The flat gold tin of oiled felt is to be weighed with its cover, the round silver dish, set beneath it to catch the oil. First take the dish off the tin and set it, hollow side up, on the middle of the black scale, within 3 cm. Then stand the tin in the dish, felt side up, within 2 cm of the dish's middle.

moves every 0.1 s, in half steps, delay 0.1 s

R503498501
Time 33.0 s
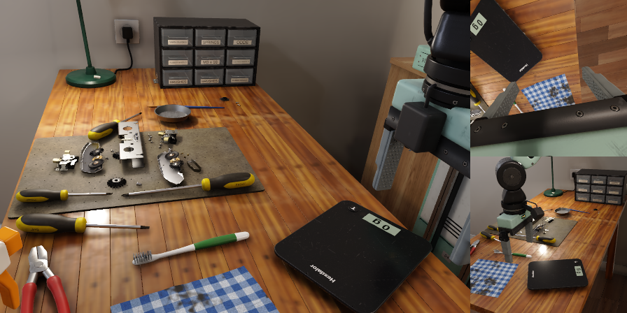C528 R549555333500600500529500404110e585441388

R498500507
R493502517
R481504539
R468508564
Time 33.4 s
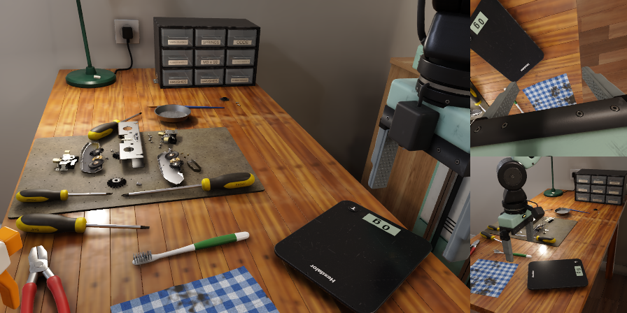C528 R548555335500600500529500404110e584441388

R455512585
R450514595
R447514600
R448514602
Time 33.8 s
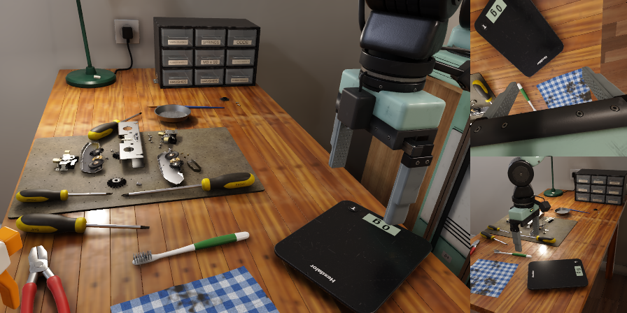C528 R539558352500600500529500404110e579438395

R446516603
R447514600
R448514602
R447514600
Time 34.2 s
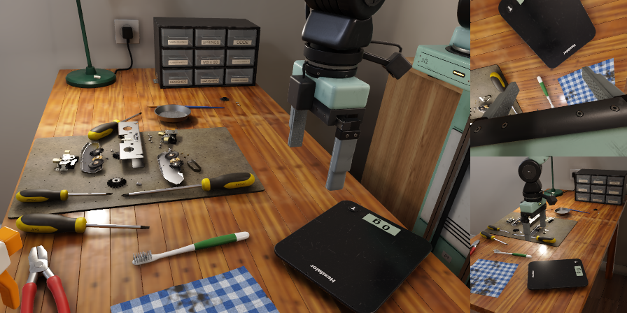C528 R528561372500600500529500404110e572437405

R446516603
R446516603
R446514603
R447514600
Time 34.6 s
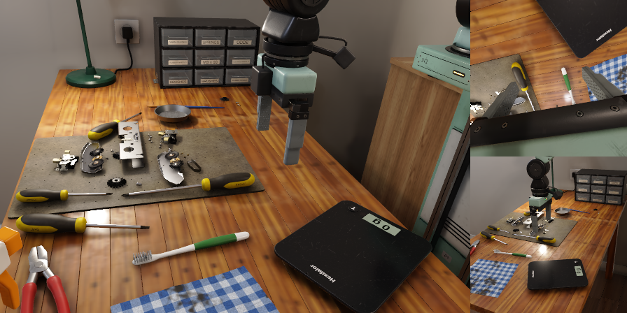C528 R517564393500600500529500404110e565438415

R447514600
R448514602
R448514602
R447516600
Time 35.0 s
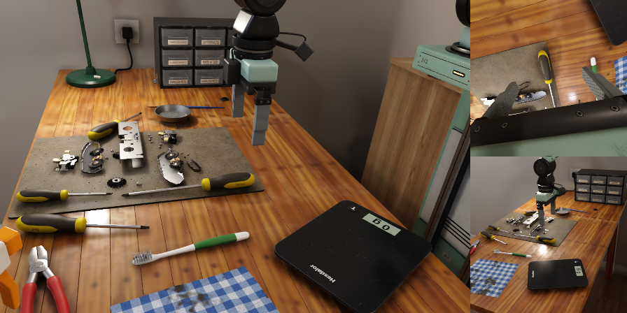C528 R506568413500600500529500404110e557441426

R447514600
R447514600
R447514600
R447514600
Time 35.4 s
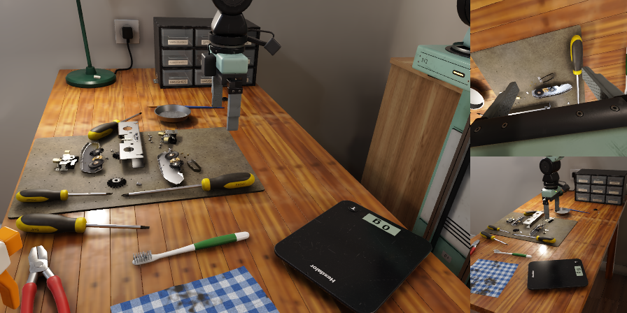C528 R495571433500600500529500404110e550446438

R447514600
R447514600
R447516600
R447514600
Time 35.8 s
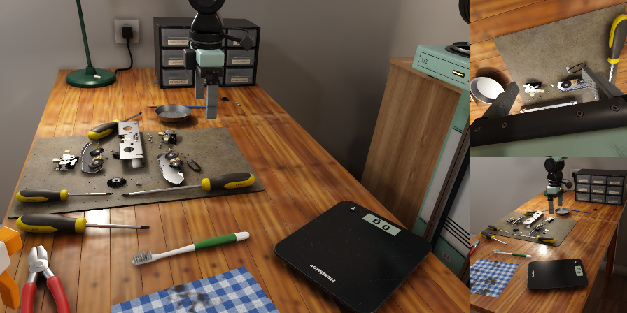C528 R484574453501600500529500404110e544453450

R447514600
R447514600
R447516600
R447518600
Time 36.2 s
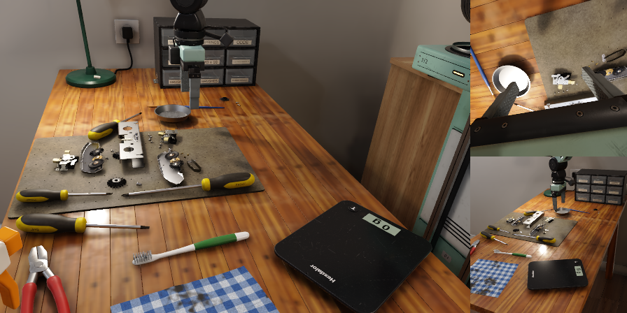C528 R473578473501600500529500404110e539464462

R452524594
R457532584
R468532564
R479524542
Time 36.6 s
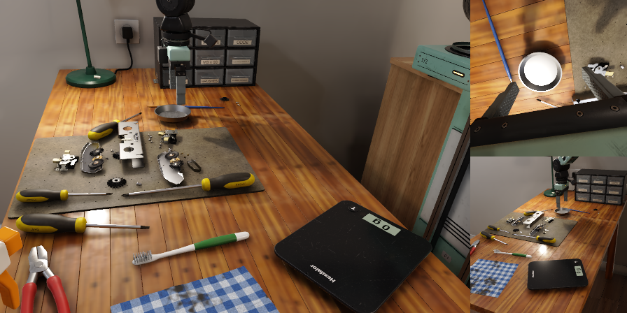C528 R464583492501600500529499404110e535480472

R489512520
R496504508
R500498500
hold
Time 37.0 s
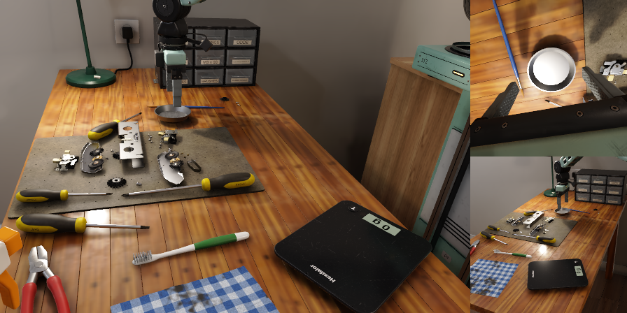C528 R461587496500600500529500404110e534488475

hold
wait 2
R503496497
R505494496
hold
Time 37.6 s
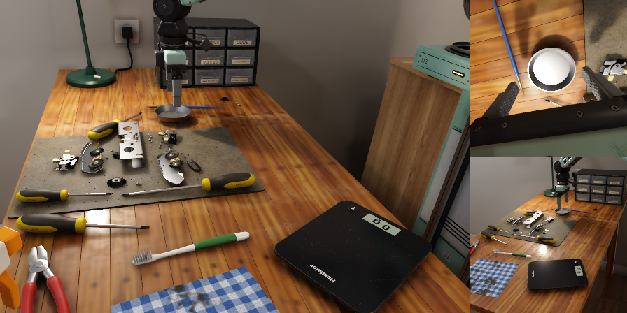C528 R461586496500600500529500404110e534488474

hold
hold
R501510496
R500524492
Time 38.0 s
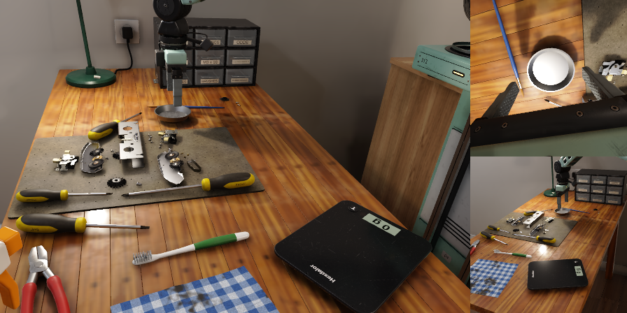C528 R462586496500600500529500404110e534487474

R500540492
R498546494
R501542497
R501528497
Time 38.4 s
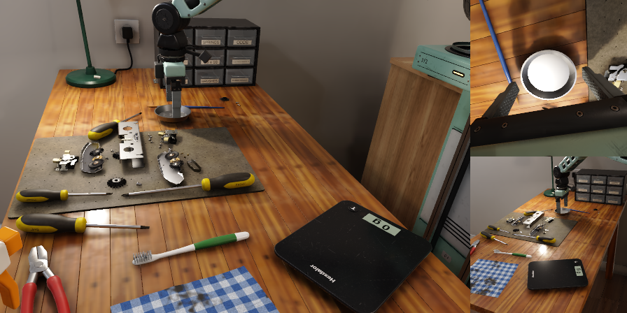C528 R461594494500600500529500404110e533493474

hold
R502502499
hold
R502498499500500500480
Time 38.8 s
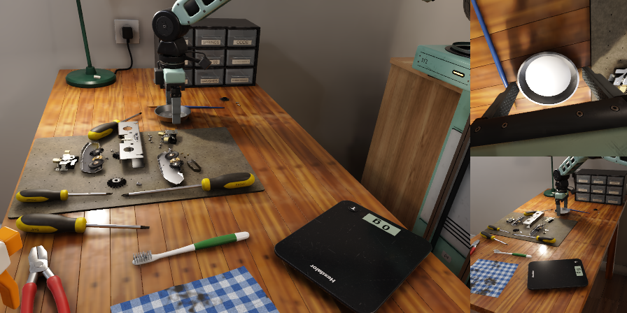C528 R461597494500600500529500404110e532496474

hold
hold
hold
hold
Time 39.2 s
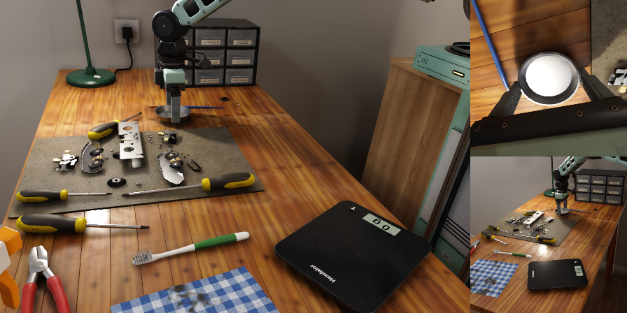C528 R461597494500600500529500404095e532496474

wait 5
R503496501
hold
hold
hold
R502484499
R503466497
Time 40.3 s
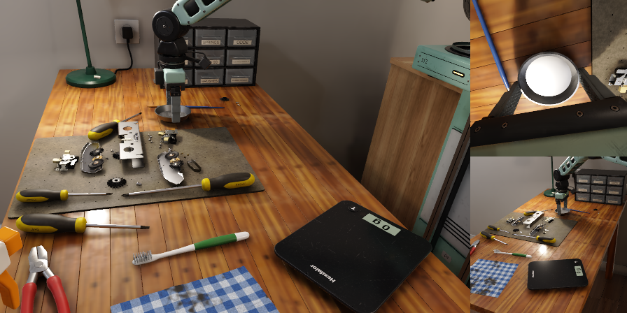C528 R461597495500600500529500404095e532496474

R509438489
R518420478
R538426453
R555446428
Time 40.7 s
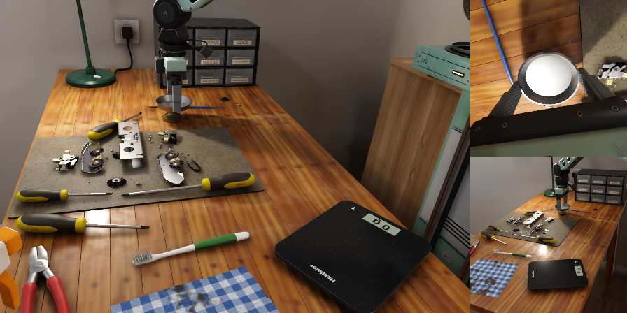C528 R462588493500600500529500404095e534486473

R568470410500500500500
R571484405
R575494404
R574496406
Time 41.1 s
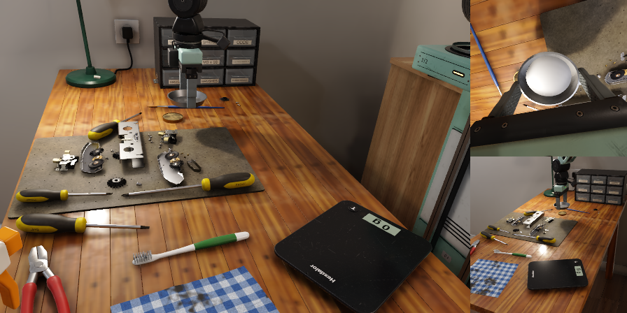C528 R474580477500600500529500404095e539467465

R574496406
R573496404
R573496404
R573496404
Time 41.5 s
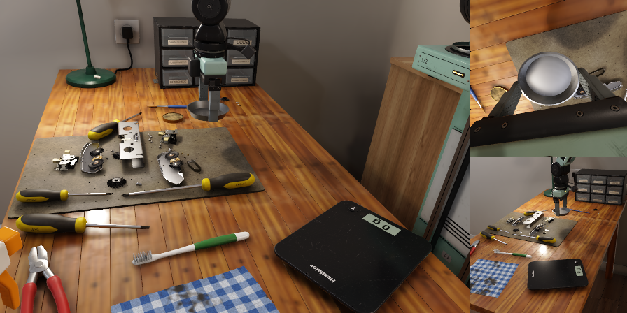C528 R488580458500600500529500404095e543456454

R573496404
R573498404
R573498404
R574496406
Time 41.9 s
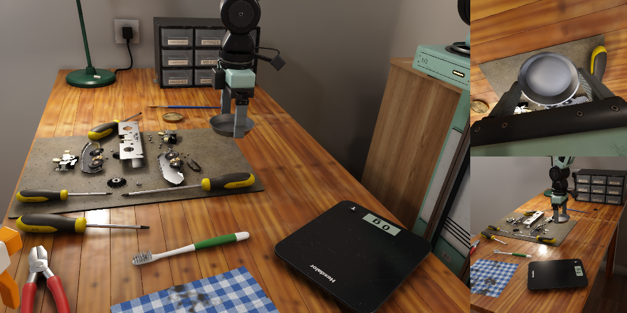C528 R502580439500600500529500404095e548449442

R573496404
R573496404
R573496404
R574496406
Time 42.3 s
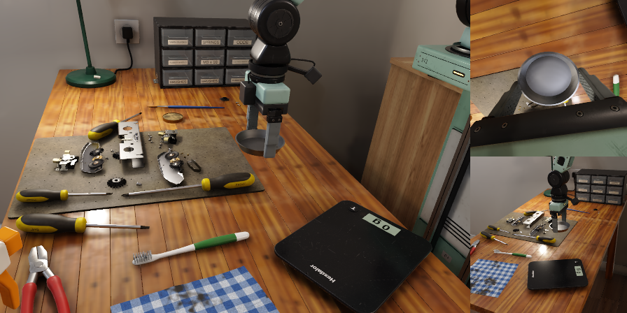C528 R517580420500600500529500404095e553444428

R574498406
R574498406
R571498405
R573496404
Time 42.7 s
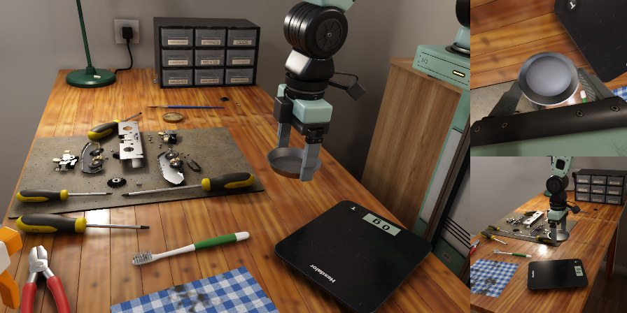C528 R531580401500600500529500404095e561442414

R573498404
R572500407
R567506412
R561510420
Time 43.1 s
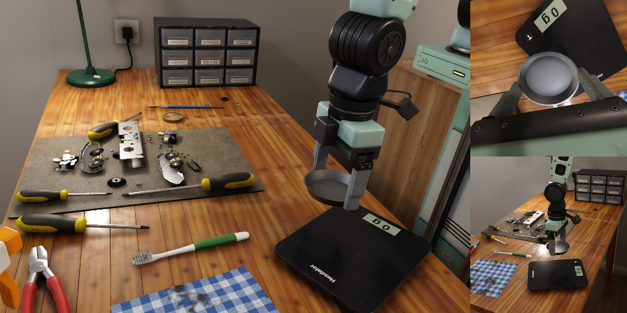C528 R545580382500600500529500404095e571441400

R545512442
R531510463
R514506483
hold
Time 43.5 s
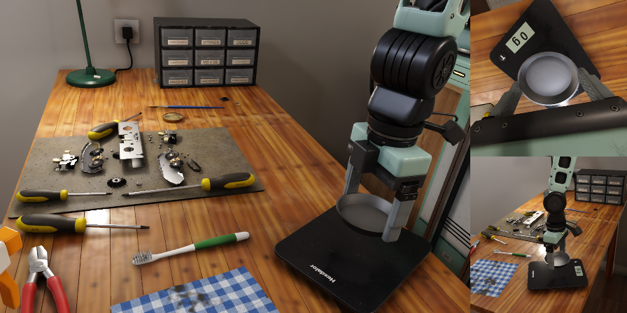C528 R554582370500600500529500404095e577444390

hold
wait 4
R501500502
hold
hold
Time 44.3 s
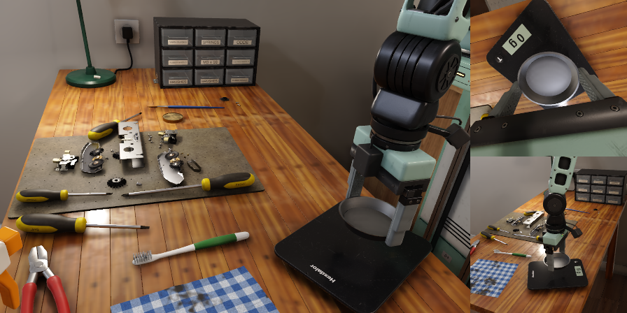C528 R554583369500600500529500404095e577444390

hold
R499512503
R495528504
R492546507
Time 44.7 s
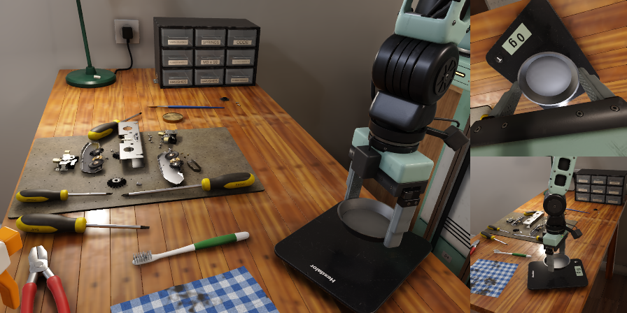C528 R554584369500600500529500404095e577445389

R489554505
R494546506
R499530503500500500515
R500514500
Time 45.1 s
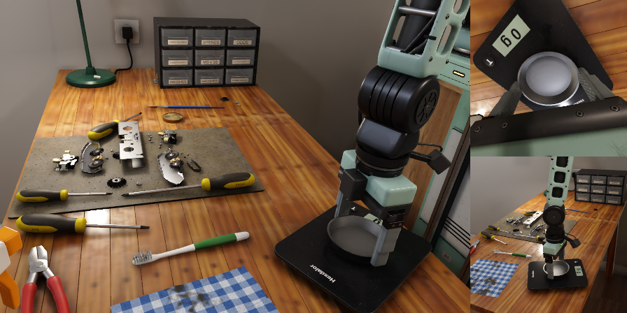C528 R552594370500600500529500404095e570453386

hold
hold
hold
R503498501
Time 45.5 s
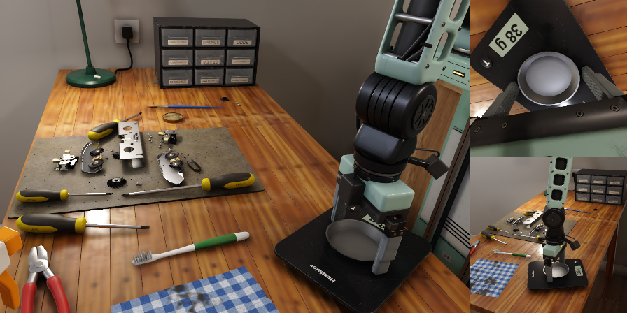C528 R552595370500600500529500404110e569454386

hold
hold
hold
R500486500
R499470503498500501464
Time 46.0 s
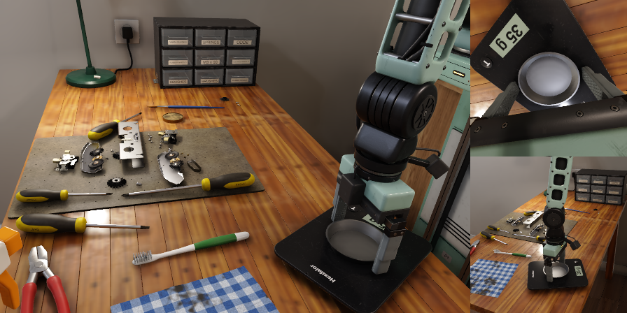C528 R552595370500600500529500404110e569454386

R491446513
R482430529
R462440554
R446462577
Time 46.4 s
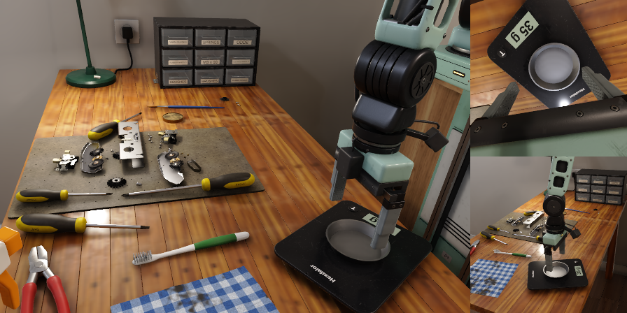C528 R549584374500600499529499404108e572447392

R436482591
R433492594
R433498594
R432500592
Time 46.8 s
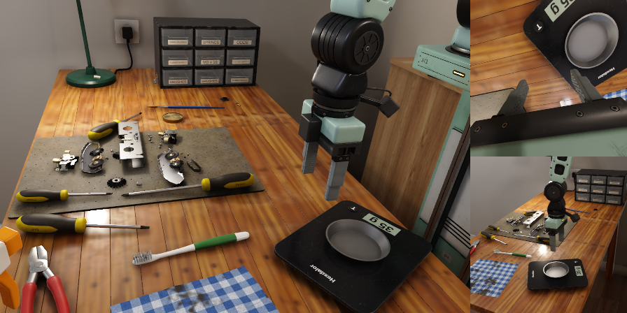C528 R536581392500600499529499404074e565443406

R432500592
R433498594503500501500
R435498593
R432498592
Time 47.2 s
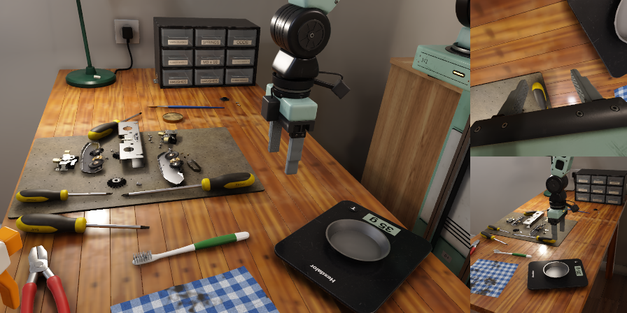C528 R523581410500600500529500404074e556444420

R433498594
R433498594
R433498594
R432498592
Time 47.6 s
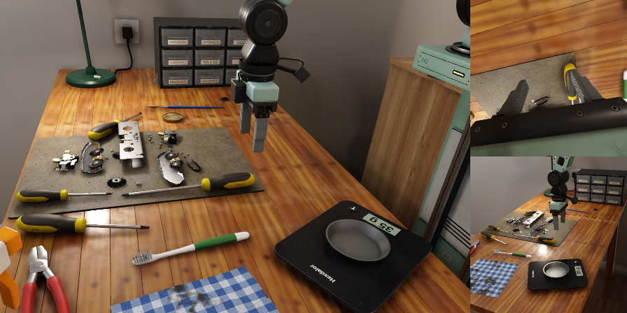C528 R509581429500600500529500404074e550447434

R432498592
R432498592
R434498592
R434498592
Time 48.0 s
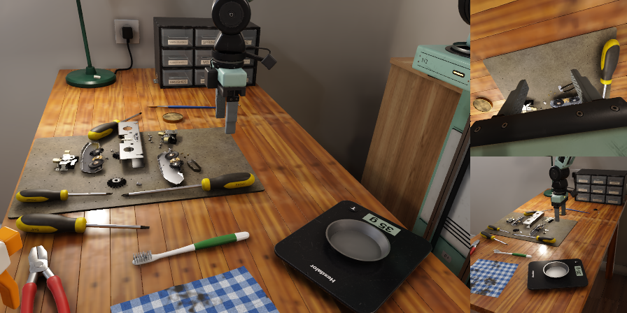C528 R495581448500600500529500404074e545452447

R434498592
R434498592
R433498594
R433498594
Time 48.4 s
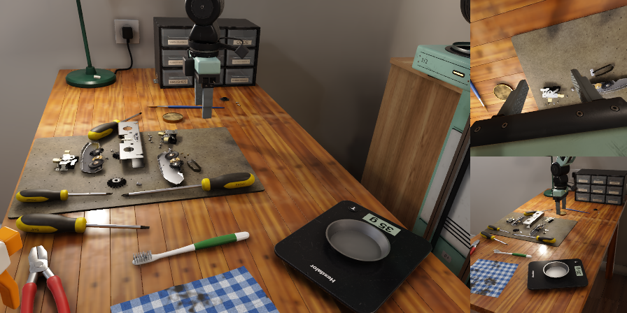C528 R482581467500600500529500404074e541460458

R434502592
R435506589
R441520581
R448530570
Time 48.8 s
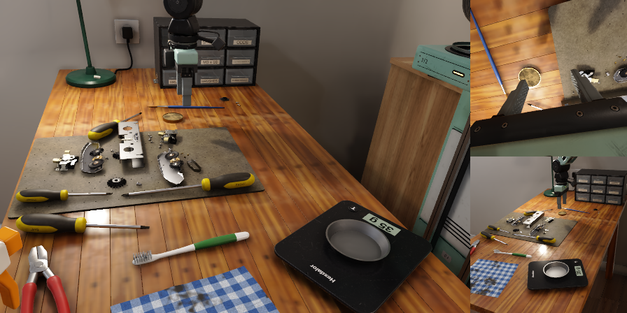C528 R468583485500600500529500404074e537473469

R465530549
R478522530
R491510513
hold
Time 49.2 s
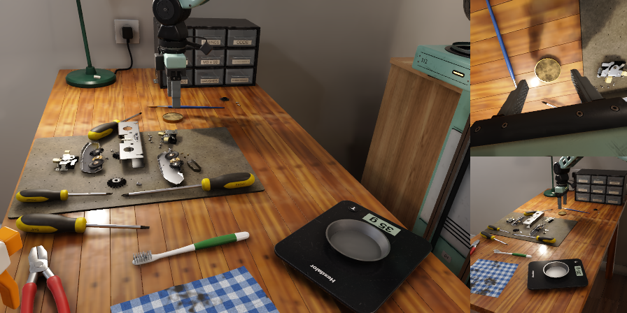C528 R461588494500600500529500404074e534488474

hold
R501496497
hold
R501504497
R501516497
R501532497
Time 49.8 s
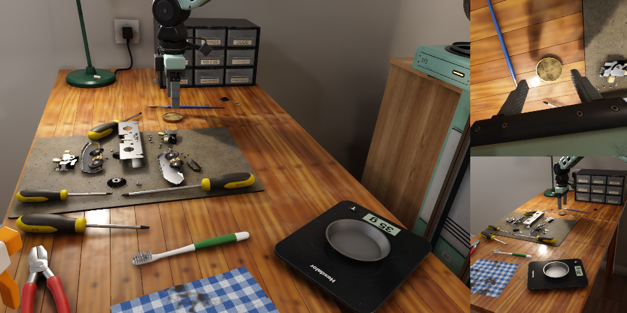C528 R461589495500600500529500404074e533489474

R501546497
R501544497
R504534499
R502518499
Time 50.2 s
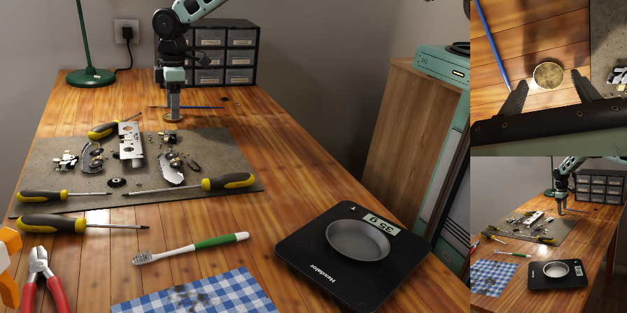C528 R461597494500600500529500404074e532496474

hold
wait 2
R504496499500500500476
hold
hold
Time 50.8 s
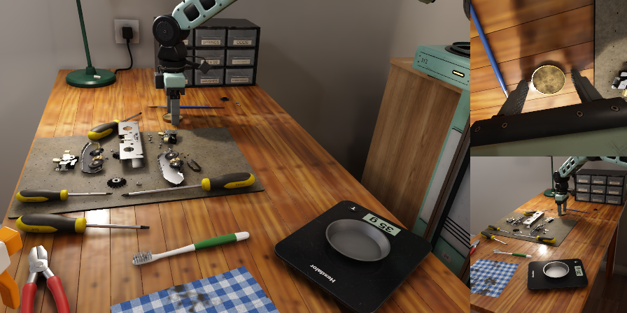C528 R461600494500600500529500404074e532498474

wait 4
R502496499500500500495
hold
hold
R501498497
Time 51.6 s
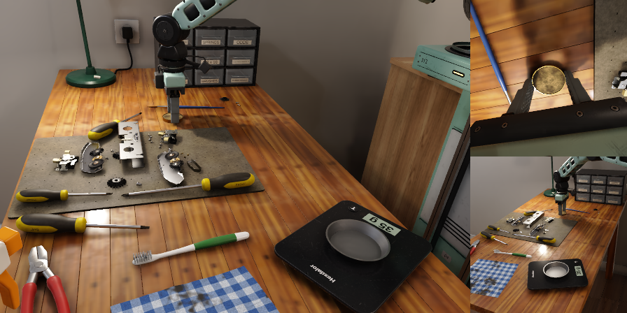C528 R461600494500600500529500404054e532498474

hold
R501496497
R502484499
R504466499
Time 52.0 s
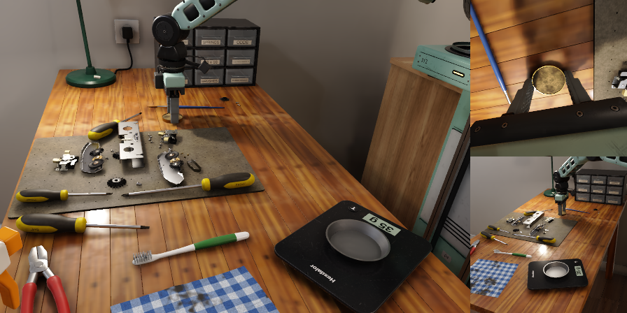C528 R461600494500600500529500404054e532498474

R507438496
R512416486
R528414462
R548428437
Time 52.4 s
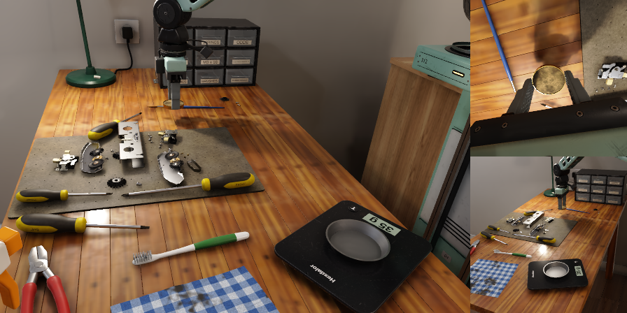C528 R462590493500600500529500404054e533488474

R563456418
R568480410
R573494404
R573494404
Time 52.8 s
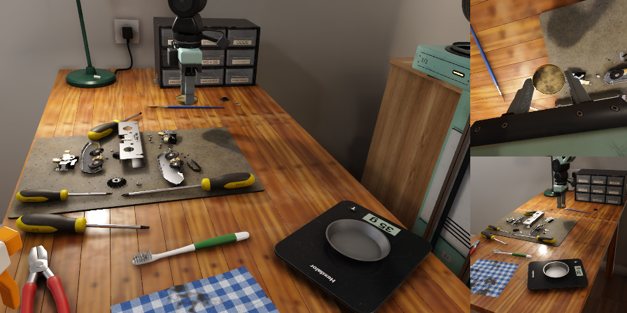C528 R474580476500600500529500404054e538468466

R573494404
R573494404
R573496404
R573496404
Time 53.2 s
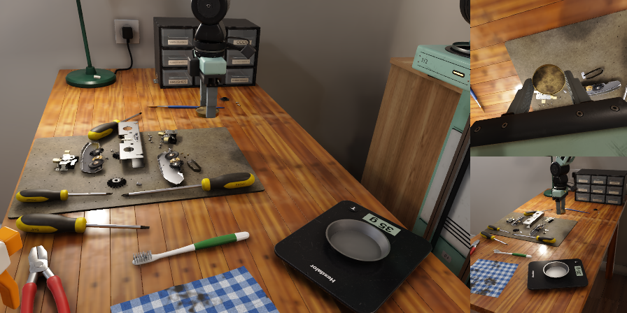C528 R488580457500600500529500404054e543457455

R573496404
R572494402
R573494404
R571496405
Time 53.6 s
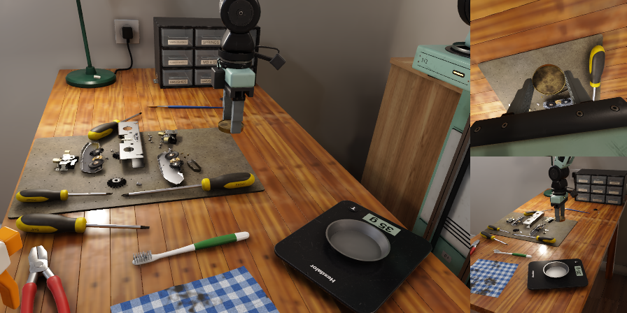C528 R502579438500600500529500404054e547449443

R571496405
R573496404
R571496405
R573496404
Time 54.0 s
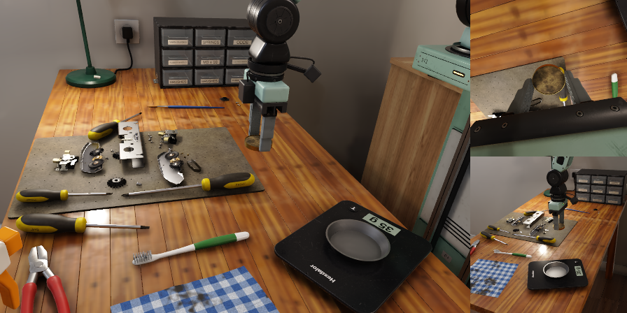C528 R516579419500600500529500404054e553444430

R573496404
R571496405
R573496404
R573496404
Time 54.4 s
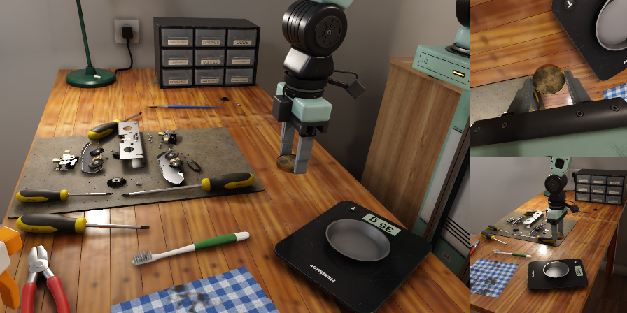C528 R530579400500600500529500404054e560442415

R571496405
R570500407
R567506412
R561510420
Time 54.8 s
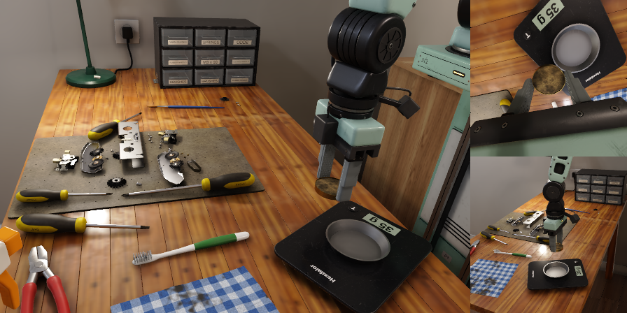C528 R544579381500600500529500404054e570441402

R546512440
R530510461
R514506483
hold
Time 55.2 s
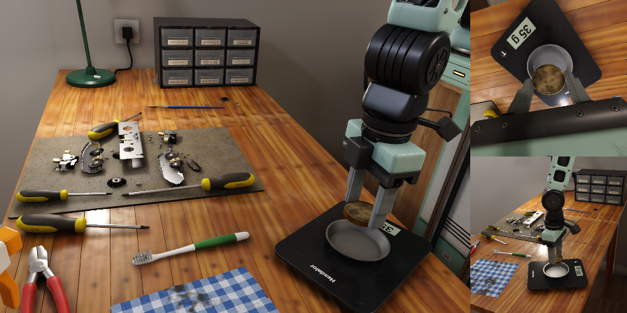C528 R552581370500600500529500404054e576443392

R502498499
hold
hold
R502508499
R502518499
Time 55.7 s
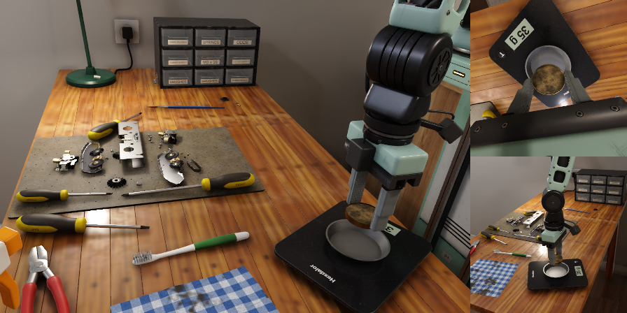C528 R552581370500600500529500404054e576443392

R501534502
R501546502
R503550501
R502544499
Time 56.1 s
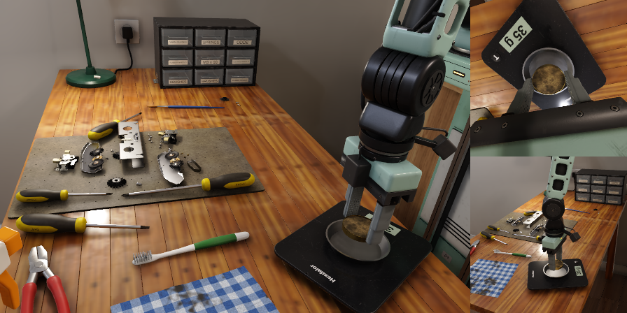C528 R552589370500600500529500404054e573448389

R500530500
R500518500498500501510
R503508501
R503502501
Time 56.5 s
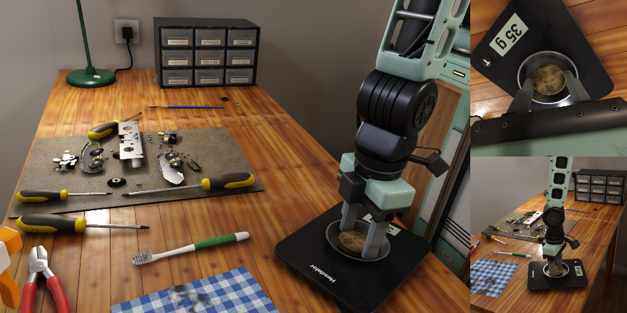C528 R552595370500600500529500404054e569454386

hold
R502498499501500502503
hold
hold
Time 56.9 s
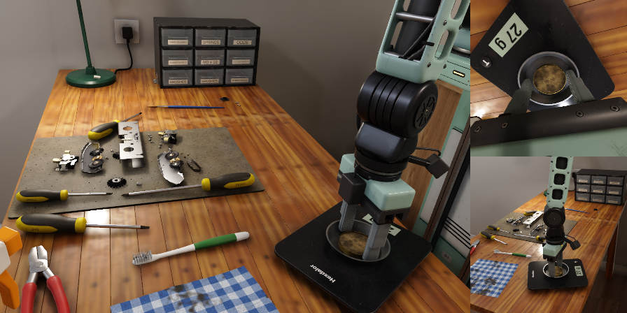C528 R552595370500600500529500404060e569454386

R501498502500500500496
hold
hold
hold
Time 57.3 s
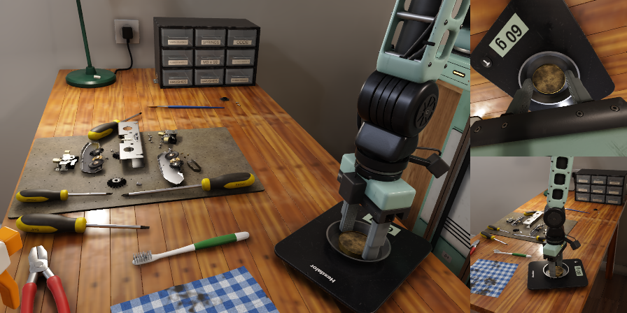C528 R552595370500600500529500404056e570454386

R502492499
R502482499
R502464499
R502448499500500500540
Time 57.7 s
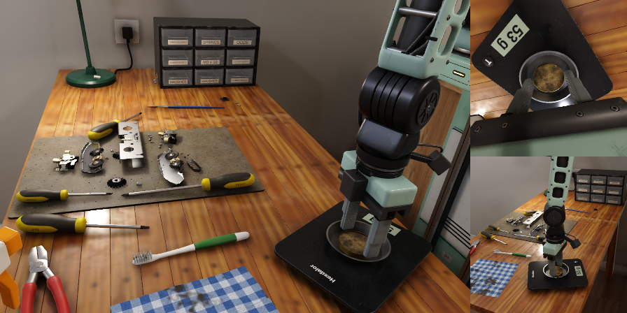C528 R552593370500600500529500404056e570453386

R507430502500500500540
R514416506500500500540
R521412506500500500540
R523420507502500499540
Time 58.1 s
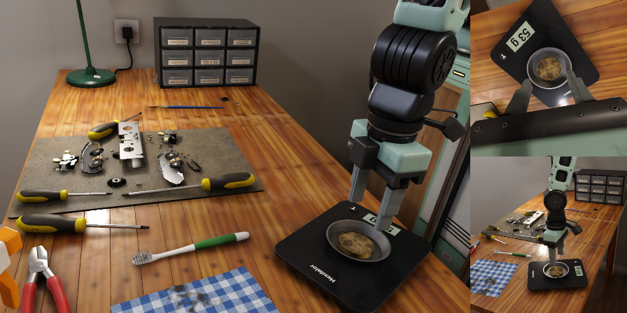C528 R554578371500600499529500404076e577442392

R519438507502500499519
R514460504
R507482502
hold
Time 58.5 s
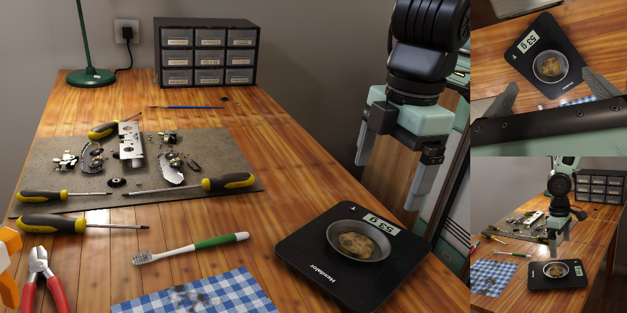C528 R557568372500600500529500404110e585433398

R502498499
hold
hold
hold
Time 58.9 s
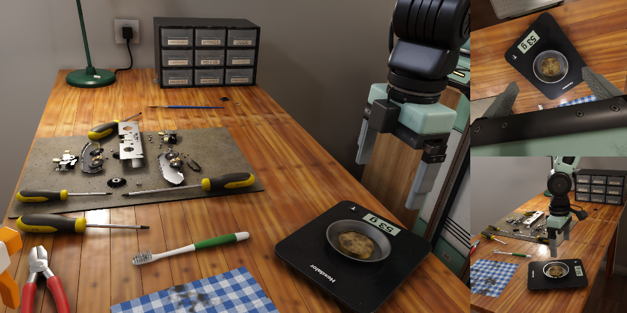C528 R557567372500600500529500404110e586433398

hold
hold
hold
hold
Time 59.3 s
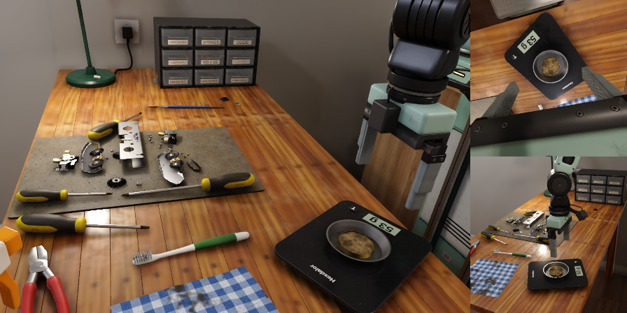C528 R557567372500600500529500404110e586433398

done
